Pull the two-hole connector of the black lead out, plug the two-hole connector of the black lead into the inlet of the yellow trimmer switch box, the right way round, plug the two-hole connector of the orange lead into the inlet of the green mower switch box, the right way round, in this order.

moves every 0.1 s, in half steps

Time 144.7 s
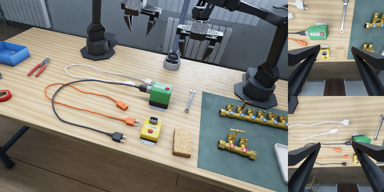C542 R503579429499600502594502465066 L554585392502600501593498464066

R499484502497500497464 L502482499497500505478
R488482503493494496500 L501480502498506507500
R473480508490486495500 L502474506497516511500
R452478514486476494500 L498476509496528514500
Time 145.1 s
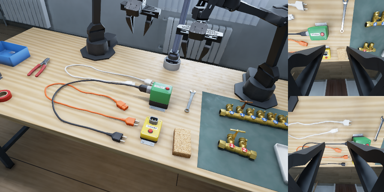C542 R502580429499600501595501470042 L554585392501600500592499460044

R432478516481468493500 L493480510496536516500
R417484514479462494500 L482492511496542516500
R412494511479460494500 L470512513498544513500
R407498509479458494500 L462522513498546513500
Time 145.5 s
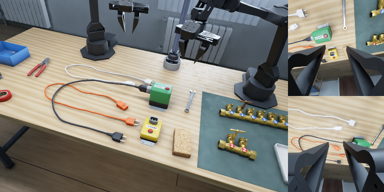C542 R490580431502600493600497492030 L551587392496600500580503440044

R406502507481458493500 L454528515498546513500
R403504503481458493500 L448530515498546513500
R404508501481460493500 L442526515496546516500
R404510499479460494500 L438526516496546516500
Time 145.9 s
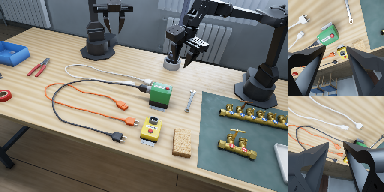C542 R475583431507599486598495518030 L543593394490600501562507422044

R406510498479460494500 L434526517497546518500
R410510497479460494500 L432526518497544518500
R416510497479460494500 L430528518497544518500
R422508498480460495500 L428530519497546518500
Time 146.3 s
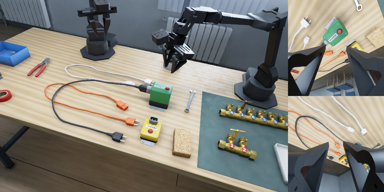C542 R461586431514597480591496542030 L534601396485599503540509409044

R430506497480460495500 L428534519497546518500
R441504497482460495500 L430534518497546518500
R451500496482460495500 L430534516497546520500
R464498498484462494500 L432534518497546520500
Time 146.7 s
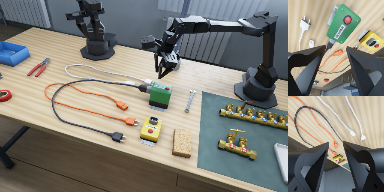C542 R452589430521595477577498563030 L524610398480598507514510402044

R475494499484468494500 L434532517497546520500
R485492500486474496500 L438530516497544518500
R492492500489482497500 L443528511497544518500
R496490501493488498500 L452522506497540518500
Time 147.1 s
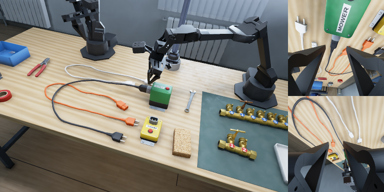C542 R449589429527593476567500574030 L516619400476597511489509401044

R498490501493494498500 L461514503497534518500
L473508502498526515500
L481504499499520511500
R498490501496500499500 L489500497
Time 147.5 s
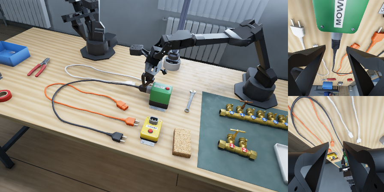C542 R449589429528593476566500575030 L513624401474596514473507404044

L494496495500506506500
L494486493500502506500
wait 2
L494490500
L489502505
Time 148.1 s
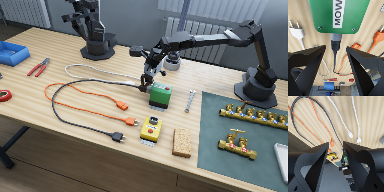C542 R449589429528593476566500575030 L512625401474595515471507404044

L484512509502500506500
L481520512
L481518512
L484514511
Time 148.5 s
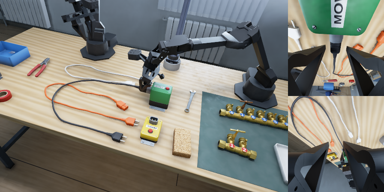C542 R449589429528593476566500575030 L510629401473595516472508404044

L486504510
hold
hold
L489482505500502506460
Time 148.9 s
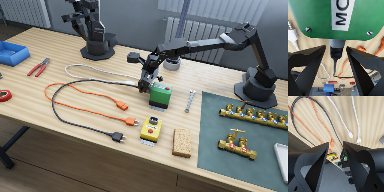C542 R449590430528593476566500575030 L510632402474595516472508404044

L491480505500502506460
L491480505500502506460
L491480505500500506466
hold
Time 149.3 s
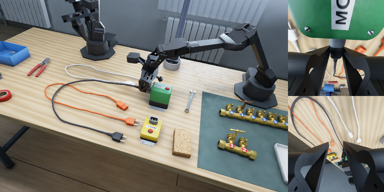C542 R449590430528593476566500575030 L510632402473595516472508404020

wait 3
L483470520500504508500
L472462533500506513500
R498488501 L462452549501508516500
L451444562500510521500
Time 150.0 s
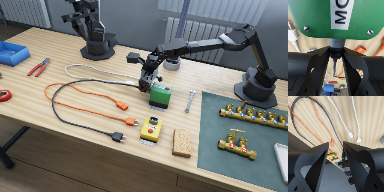C542 R449590430528593476566500575030 L510632402474595516472509404019

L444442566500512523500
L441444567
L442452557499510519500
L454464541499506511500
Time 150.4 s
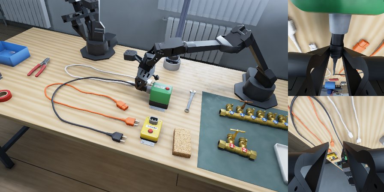C542 R449590430528593476566500575030 L504631405470594516469507405019

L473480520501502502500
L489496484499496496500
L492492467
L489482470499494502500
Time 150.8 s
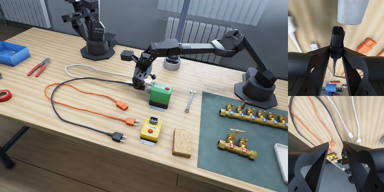C542 R449590430528593476566500575030 L503633406474595517469508405019

hold
hold
L491470496
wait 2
L494428493500498513500
L499388490499498519500
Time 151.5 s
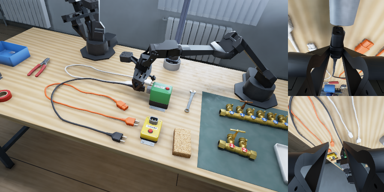C542 R449590430528593476566500575030 L503634405475595517470509405019

L507346488500500523500
L516314485502500527500
L530314481502500529500
L544324479502498529500
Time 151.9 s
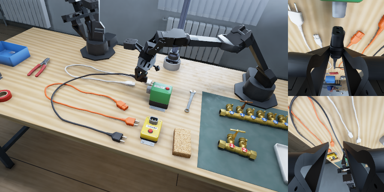C542 R449590430528593476566500575030 L505617404468593518469508405019

L559338474503498530500
L573350472505496532500
L590372465506496534500
L605394459506494536500
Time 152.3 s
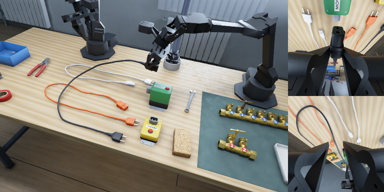C542 R449590430528593476566500575030 L515599400457588521469507405019

L613426452507494538500
L615458452507492538500
L607496452507490538500
L592526459506490536500
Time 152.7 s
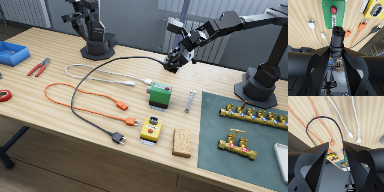C542 R449590430528593476566500575030 L533596393443579523469506405019

L566542468507490531500
L541548478505492524500
L525546484506492519500
L518546489505494517500
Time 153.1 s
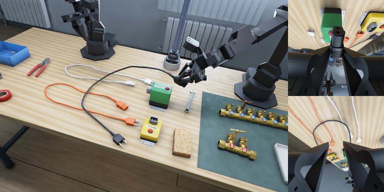C542 R449590430528593476566500575030 L541607389434571524471505404019

L513552488504492520500
L507562488503492518500
L502564487504490515500
L499558490
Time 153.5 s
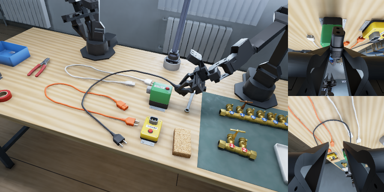C542 R449590430528593476566500575030 L543618388428565524472504404019

L496550507503496497500
L495544524501502481500
L494532531495506470500
L492518529490510467500
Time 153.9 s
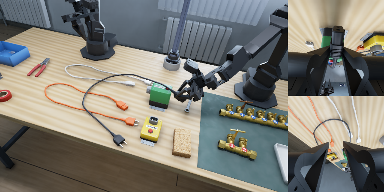C542 R449590430528593476566500575030 L544626389432570523475508403020

L489510526488512466500
L488504522489512468500
L485500521487510468500
L483498522487510468500
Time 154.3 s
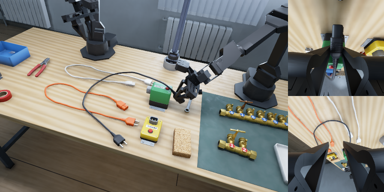C542 R449590430528593476566500575030 L544629390448583521475509404020

L483496522487510470500
L481494520488510472500
hold
L484486515
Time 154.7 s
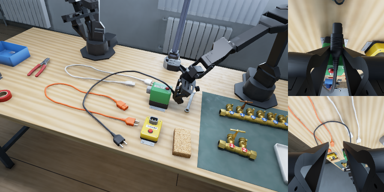C542 R449590430528593476566500575030 L544630391464591518475509404019

L491468496495504504500
L496452478495498510500
L496440466495496518500
L495432454498496528500
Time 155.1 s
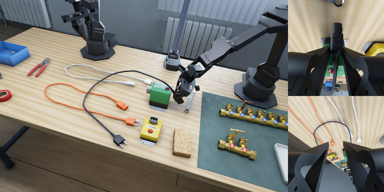C542 R449590430528593476566500575030 L544629390465592517473508404019

L485434440502494537500
L474444433508494543500
L457440423510494547500
L440432415511494551500
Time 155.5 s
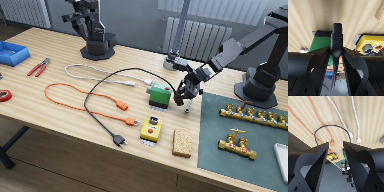C542 R449590430528593476566500575030 L542623381448583520473506404019

L422428412511494553500
L412422411509496554500
L408426414509496554500
L412434419509496554500
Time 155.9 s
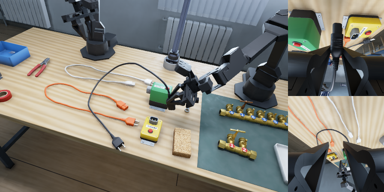C542 R449590430528593476566500575030 L530616369429566524472505404019

L421446429509494554500
L432454439509494554500
L451466452510494547500
L469474465507494540500
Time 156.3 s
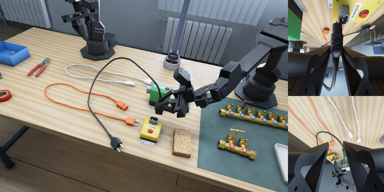C542 R449590430528593476566500575030 L520613360415545526472503404019

L483484476506494527500
L491488482
L497492488
L500490492500498506500
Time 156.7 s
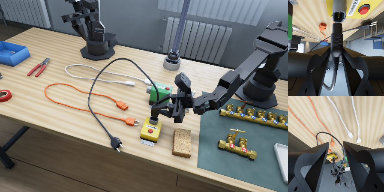C542 R449590430528593476566500575030 L518614358410536525474502404019

hold
hold
hold
L499484490
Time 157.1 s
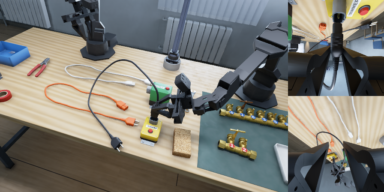C542 R449590430528593476566500575030 L517614358410535525474502404019

L497486488502500506500
L496492487
L496492487500498506500
L496486487
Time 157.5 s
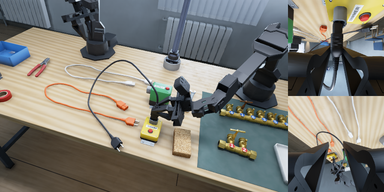C542 R449590430528593476566500575030 L518617358410535526473504404019

L496482487
L499484488
L499488488
L501500489499498502500
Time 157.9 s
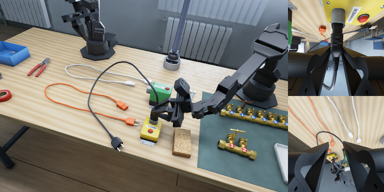C542 R449590430528593476566500575030 L517618357410534526474503404019

L502510493499498498500
L502514493
hold
hold
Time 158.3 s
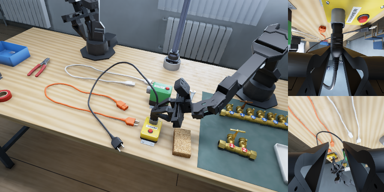C542 R449590430528593476566500575030 L517618357410534526474503404019

L505532496501500496500
L508550500502502493500
L513570502501502489500
L519580507502502485500
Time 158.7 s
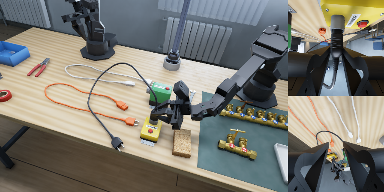C542 R449590430528593476566500575030 L517620357410534526474504404019

L524590510503502482500
L526602511505502480500
L529604512
L529604512
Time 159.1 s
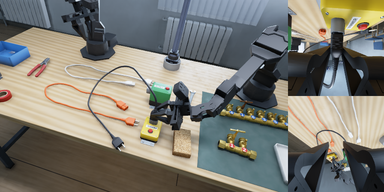C542 R449590430528593476566500575030 L517622357410534526474503404019

L528600511
L526592511
L519562507504502486500
L509526502502500493500
L504498499500500500500
L499470498499500504500
L494444495496500509500
L491420492496500514500
L490416493494500516500
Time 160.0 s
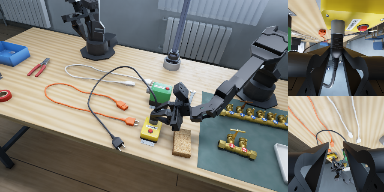C542 R449590430528593476566500575030 L517622357409534526474503403019

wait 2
R510494478 L493434496495500512500
R521502456494500502500 L494452500496500509517
R535518427 L494456500496502507500
R546528409 L498454499
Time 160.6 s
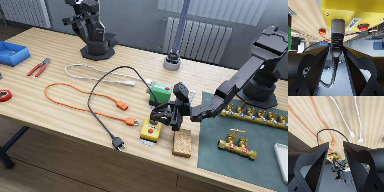C542 R451592425527593476566500575030 L517622357409533526474504404034

R550540400494500502500 L516442491494500508500
R549544398 L537424483490500509500
R551548402 L557400481485498504500
R552548406 L568382489477498500500
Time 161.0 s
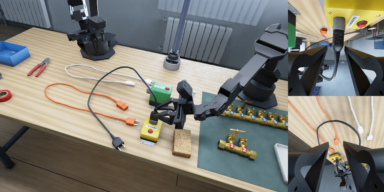C542 R458601411526593476566501575030 L521618356410534526473502404036

R554552407496500501500 L554372520471500492500
R557554408 L529374558465502487500
R560558412 L504388591460504485500
R561560417494500500500 L481406614458506483500
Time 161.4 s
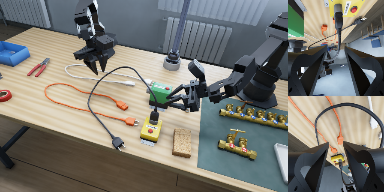C542 R466613398525594477566501575030 L528604360413545520473490404036

R562566426 L467424622458504483500
R561574438494500500500 L458442619458502483500
R554576463496500501500 L450472613460502483500
R544572487498500501500 L440496607459502481500
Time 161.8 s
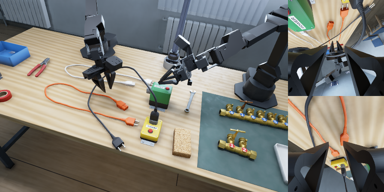C542 R474627389524594477567501575030 L522601380421560511469477408036

R534554503498500501500 L431504599458502483500
R524542512 L427516592456502484500
R517522508 L427530584454502484500
L427534571452502485500
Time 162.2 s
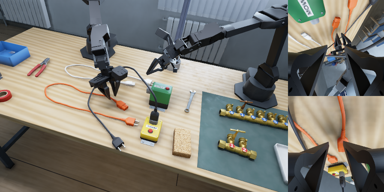C542 R478636390524594477567502575030 L513607395430571498466464413036

L435536550457502488500
L448532528462502490500
L460524507469502494500
L470512496479500498500
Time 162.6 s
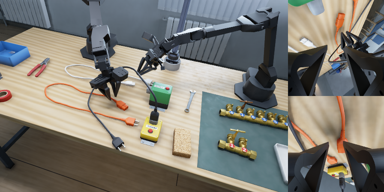C542 R478637390524594477567502575030 L505617402437576484461451422036

L478496496486500502500
L483484499
hold
hold
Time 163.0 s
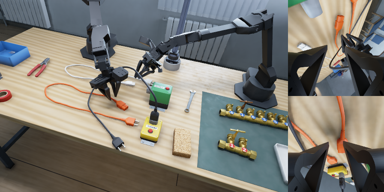C542 R478637390524594477567502575030 L504620401439576479460447425036

R515502508
R521514515499502498500
R528524519
R528530519
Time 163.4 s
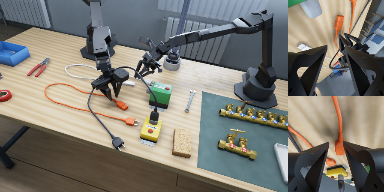C542 R480639392524594477567501574030 L504620401439576479460447425036

R522528512
R516522506498498499500
R510512499
hold
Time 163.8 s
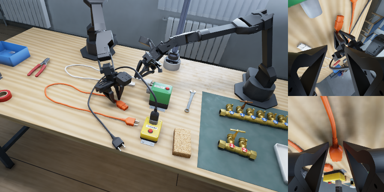C542 R482644394524594477567501574030 L504620401439576479460447425036

hold
R508492500498498499470
hold
hold
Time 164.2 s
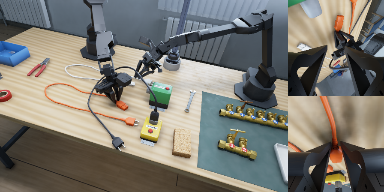C542 R482645394524594477567501574015 L504620401439576479460447425036

hold
R506492498
hold
hold
R505478494503500495500
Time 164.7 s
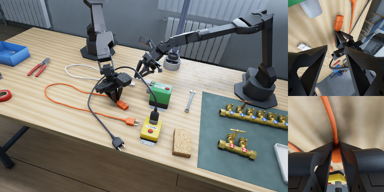C542 R482645394524594477567501574012 L504620401439576479460447425036

R504462491509500489500
R506446492518500484500
R507432494525502478500
R513428500530502475500
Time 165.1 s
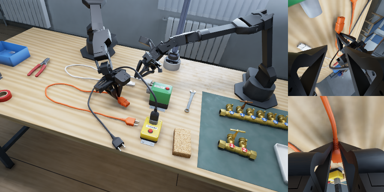C542 R483640395531595490566486573012 L504620401439576479460447425036

R519428507534502473500
R525430514534502473500
R526432517534502473500
R527436521534502473500
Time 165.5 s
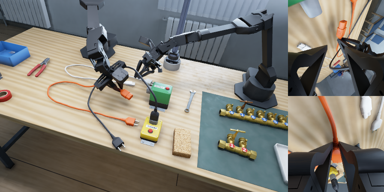C542 R487632399543590510563462568012 L504620401439576479460447425036

R527440521534502473500
R527446521534502473500
R526450519533500472500
R524456518533500472500
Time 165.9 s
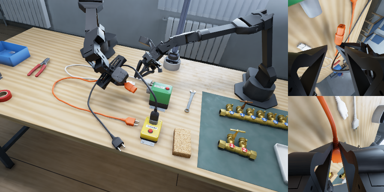C542 R491627404554579528557441558012 L504620401439576479460447425036

R521460515534500473500
R517464510531502476500
R511468503525502478500
R508472498518502482500
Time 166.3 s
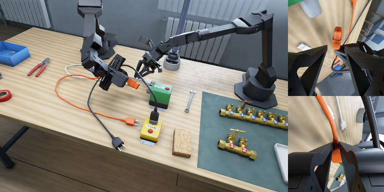C542 R493624408562566542549425545012 L504620401439576479460447425036

R505476494513502486500
R502478491
hold
hold
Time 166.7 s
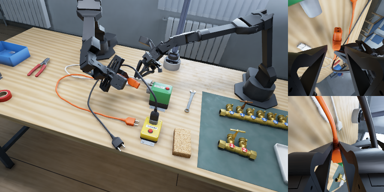C542 R494624408565561545546421541012 L504620401439576479460447425036

L478480502496502507500
L466486497493500510500
L457494490491500511500
L454496484
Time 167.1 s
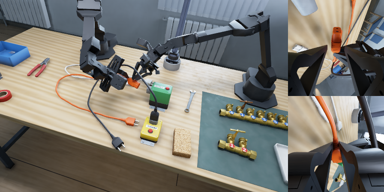C542 R494624408565561545546421541012 L500622400438575477460444427036

L458494485
L465488487498500507500
L473482487
hold
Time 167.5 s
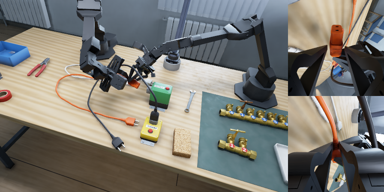C542 R494624408565561545546421541012 L497625399438575476460444428036

L487472491
L490470493500500508464
hold
hold
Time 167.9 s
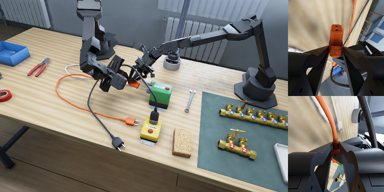C542 R493623408565561545546421541012 L496626399437575477460444427021

hold
L491468492498500507500
hold
hold
hold
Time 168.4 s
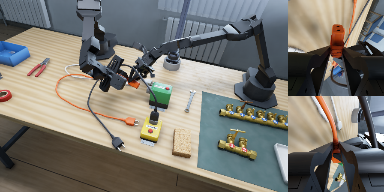C542 R493623407565561545546421541012 L496626399437574477460444427019

R500482494497502497514 L491462496
R497480490 L489454499498500509500
R485470484498502499500
R467456474494500502500
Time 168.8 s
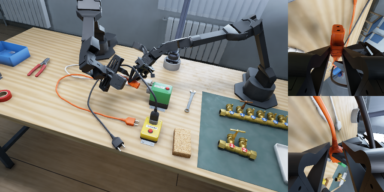C542 R493622407565561546546421540026 L496626399438575477460444427019

R447430470485496504500 L487460500506498505500
R430410475473490508500 L489468499512496499500
R424410489468484513500 L490476503521492494500
R426412503463480517500 L494486502528488488500
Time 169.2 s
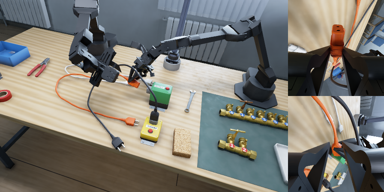C542 R483615405559568544547427549026 L496626400442579481460451422019

R428418511462478521500 L497486503532486487500
R429426513462478521500 L500486506535486486500
R429428513462480521500 L502486508535486486500
R427432513462480521500 L503486510535486486500
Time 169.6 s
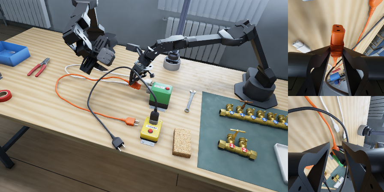C542 R473607406545581538548442566026 L498629402453588492461472412019

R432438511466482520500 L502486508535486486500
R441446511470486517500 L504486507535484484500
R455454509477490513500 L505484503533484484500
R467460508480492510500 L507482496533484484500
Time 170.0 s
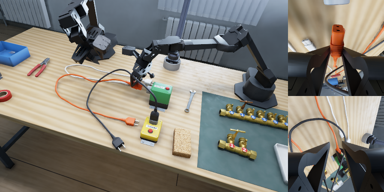C542 R464603408534589531547455577026 L499631405464593507466493406019

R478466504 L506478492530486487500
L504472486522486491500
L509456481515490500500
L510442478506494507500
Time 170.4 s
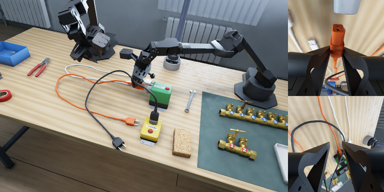C542 R463602408531590530546458578026 L501632406471594516470507405019

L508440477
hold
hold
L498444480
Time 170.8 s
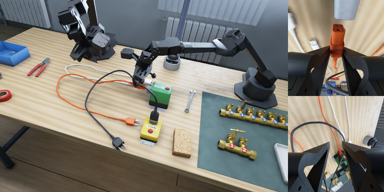C542 R463602408531590530546458578026 L502631406471594517470508405019

hold
hold
L498448473497492511500
L501452468495490512500
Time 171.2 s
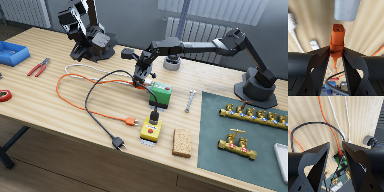C542 R463602408531590530546458578026 L503631406471594517470508405019

L502454464493488512500
L501456462
hold
hold
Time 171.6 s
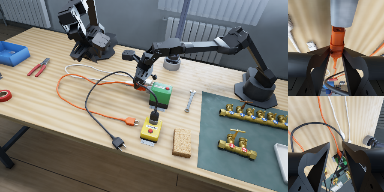C542 R463602408531590530546458578026 L503632404470594514472506404019

hold
hold
L500448473
L504448472
L504448472
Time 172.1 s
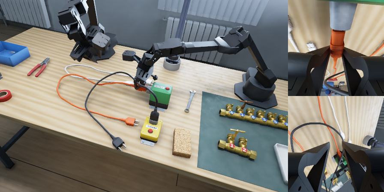C542 R463602408531590530546458578026 L504632404470594514472506404019

L504448472499494511500
L505448474
L506450471
L513452459498492509500
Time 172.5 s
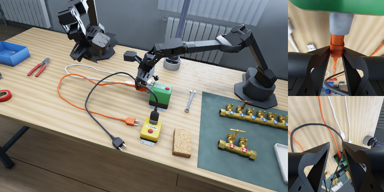C542 R463602408531590530546458578026 L505632403470594514473506404019

L518456447497490505500
L518456447
hold
hold
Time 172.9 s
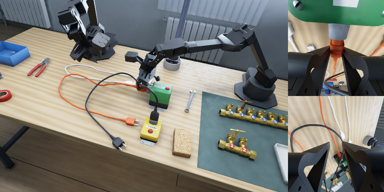C542 R463602408531590530546458578026 L506632403470594514473506404019

hold
hold
L521462436497488503500
L533468420496486501500
L544474402495484497500
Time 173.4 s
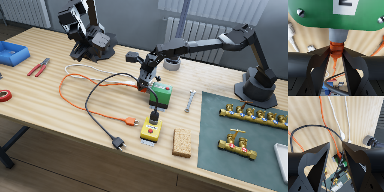C542 R463602408531590530546458578026 L507633402470594514474506404019

L552480385494482495500
L560486370495478491500
L565490358495476489500
L562490357
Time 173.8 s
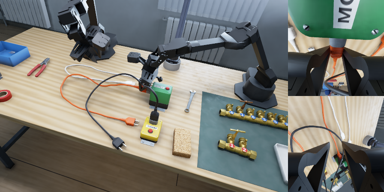C542 R463602408531590530546458578026 L509633402470594514474506404020

L560492357
L557492358495476491500
L554492363
L536482396495482497500
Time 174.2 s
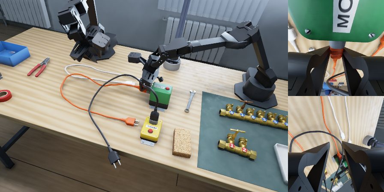C542 R463602408531590530546458578026 L509633402470594514474506404019

L517470430497488503500
L506460457498492507500
L494452479498496509500
L484444503498500513500
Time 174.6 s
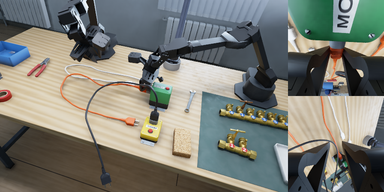C542 R463602408531590530546458578026 L510633402470594514474506404019

L475438522499502517500
L472436527499504517500
hold
hold
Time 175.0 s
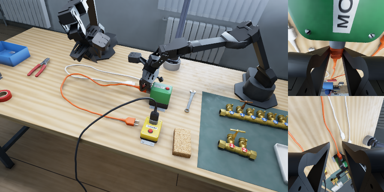C542 R463602408531590530546458578026 L510633402470594514474506404019

hold
hold
hold
hold
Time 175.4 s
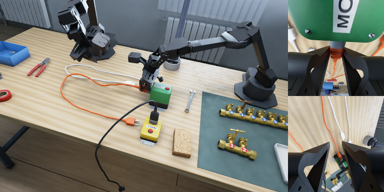C542 R463602408531590530546458578026 L510633402470594514474506404019

hold
hold
hold
hold
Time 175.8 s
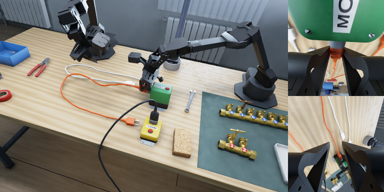C542 R463602408531590530546458578026 L510633402470594514474506404019

hold
hold
hold
L481446514500502513500
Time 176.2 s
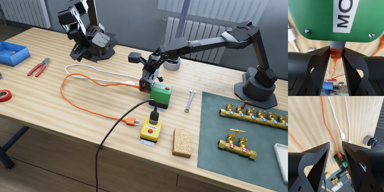C542 R463602408531590530546458578026 L510633402470594514474506404019

L488456503498500509511
L492458500
hold
hold
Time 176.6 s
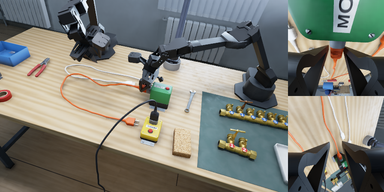C542 R463602408531590530546458578026 L510632402470594514474506404030

L494454500
L503434495
L517408495
L539380505
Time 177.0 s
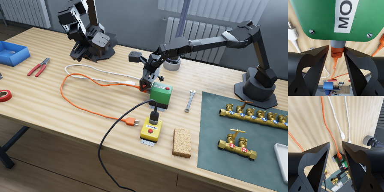C542 R463602408531590530546458578026 L511631402471594514473506404030

L554368515496502509500
L561378522
L559396522
L548416521
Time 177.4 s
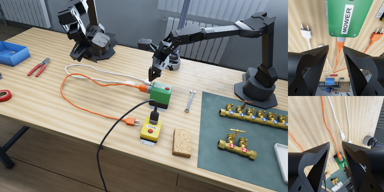C542 R463602408531590530546458578026 L520617404470594514473505404030

L537430518500500506500
L522444512
hold
L504460507
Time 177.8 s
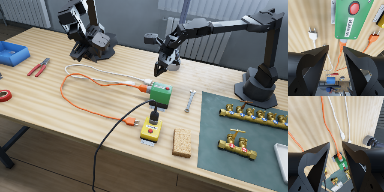C542 R463602408531590530546458578026 L524613405470594514473506404030

hold
hold
hold
hold
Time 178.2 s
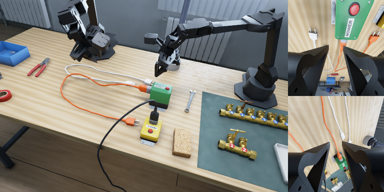C542 R463602408531590530546458578026 L524613405470595514473506404030

hold
hold
hold
R496476501
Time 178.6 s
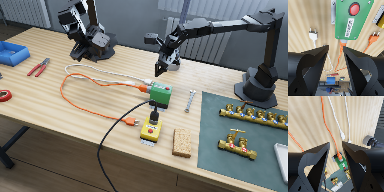C542 R463602408531590530546458578026 L524613405470595514473506404030

hold
hold
hold
hold
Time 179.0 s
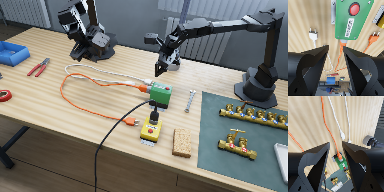C542 R463602408531590530546458578026 L524613405470595514473506404030

hold
hold
hold
hold
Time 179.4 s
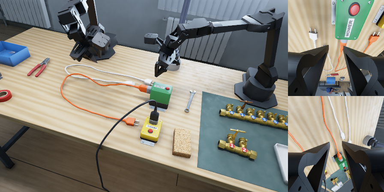C542 R463602408531590530546458578026 L524613405471595514473506404030

hold
hold
hold
hold
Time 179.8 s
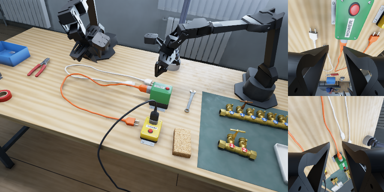C542 R463602408531590529546458578026 L524613405471595514473506404030

hold
hold
hold
hold
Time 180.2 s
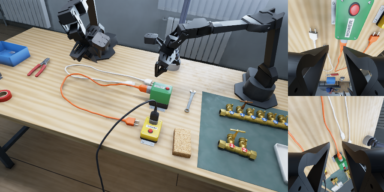C542 R463602408531590529546458578026 L524613405471595514473506404030

hold
hold
hold
hold
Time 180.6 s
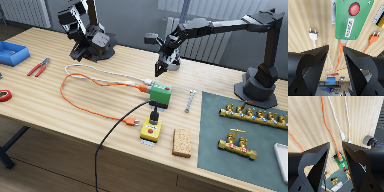C542 R463602408531590529546458578026 L524613405471595514473506404030

hold
hold
hold
hold
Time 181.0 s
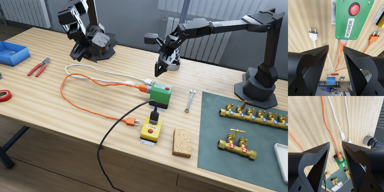C542 R463602408531590529546458578026 L524613405471595514473506404030

hold
hold
hold
hold
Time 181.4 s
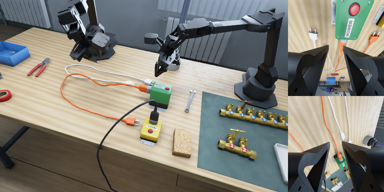C542 R463602408531590529546458578026 L524613405471595514473506404030

hold
hold
hold
hold
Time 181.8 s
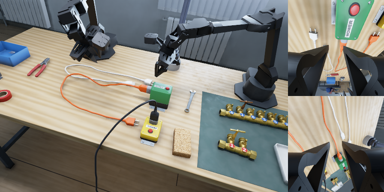C542 R463602408531590529546458578026 L524613406471595514473506404030

hold
hold
hold
hold
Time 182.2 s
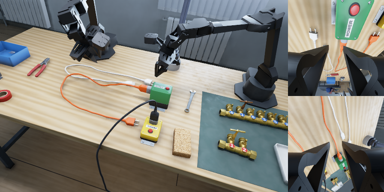C542 R463602408531590529546458578026 L524613406471595514473506404030

hold
hold
hold
hold
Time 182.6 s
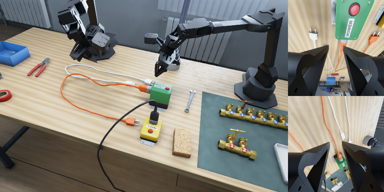C542 R463602408531590529546458578026 L524613406471595514473506404030

hold
hold
hold
hold
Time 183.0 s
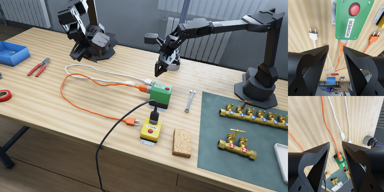C542 R463602408531590529546458578026 L524613406471595514473506404030

hold
hold
hold
hold
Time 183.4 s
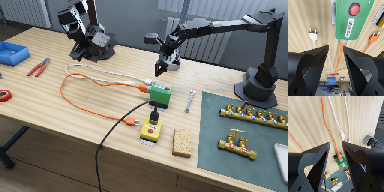C542 R463602408531590529546458578026 L524613406471595514473506404030

hold
hold
hold
hold
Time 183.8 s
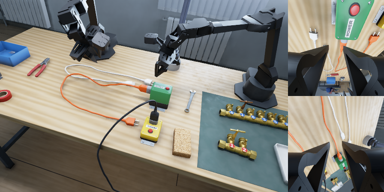C542 R463602408531590529546458578026 L524613406471595514473506404030

hold
hold
hold
hold
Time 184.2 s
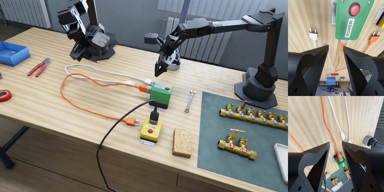C542 R463602408531590529546458578026 L524613406471595514473506404030

hold
hold
hold
hold
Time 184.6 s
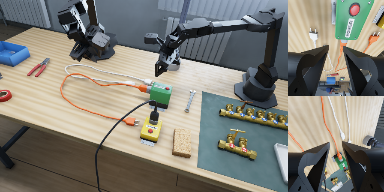C542 R463602408531590529546458578026 L524613406471595514473506404030

hold
hold
hold
hold
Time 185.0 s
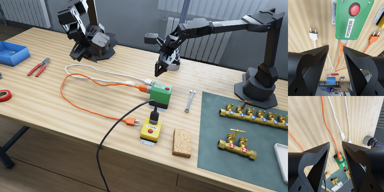C542 R462602408531590529546458578026 L524613406471595514473506404030

hold
hold
hold
hold
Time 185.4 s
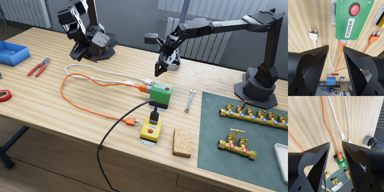C542 R462602408531590529546458578026 L524613406471595514473506404030

hold
hold
hold
hold
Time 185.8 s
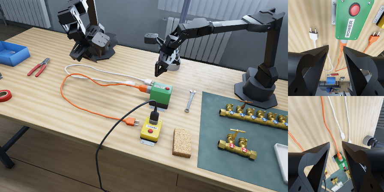C542 R462602408531590529546458578026 L524613406471595514473506404030

hold
hold
hold
hold
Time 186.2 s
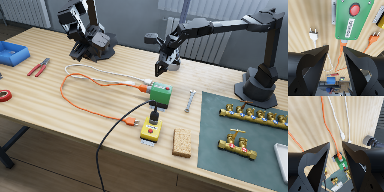C542 R462602408531590529546458578026 L525613406471595514473506404030

hold
hold
hold
hold
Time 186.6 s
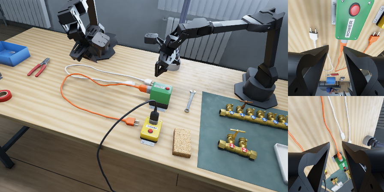C542 R462602408531590529546458578026 L525613406471595514473506404030

hold
hold
hold
hold
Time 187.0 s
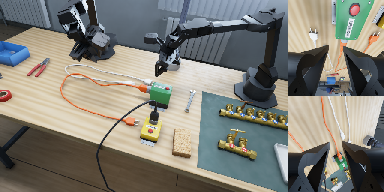C542 R462602408531590529546458578026 L525613406471595514473506404030

done
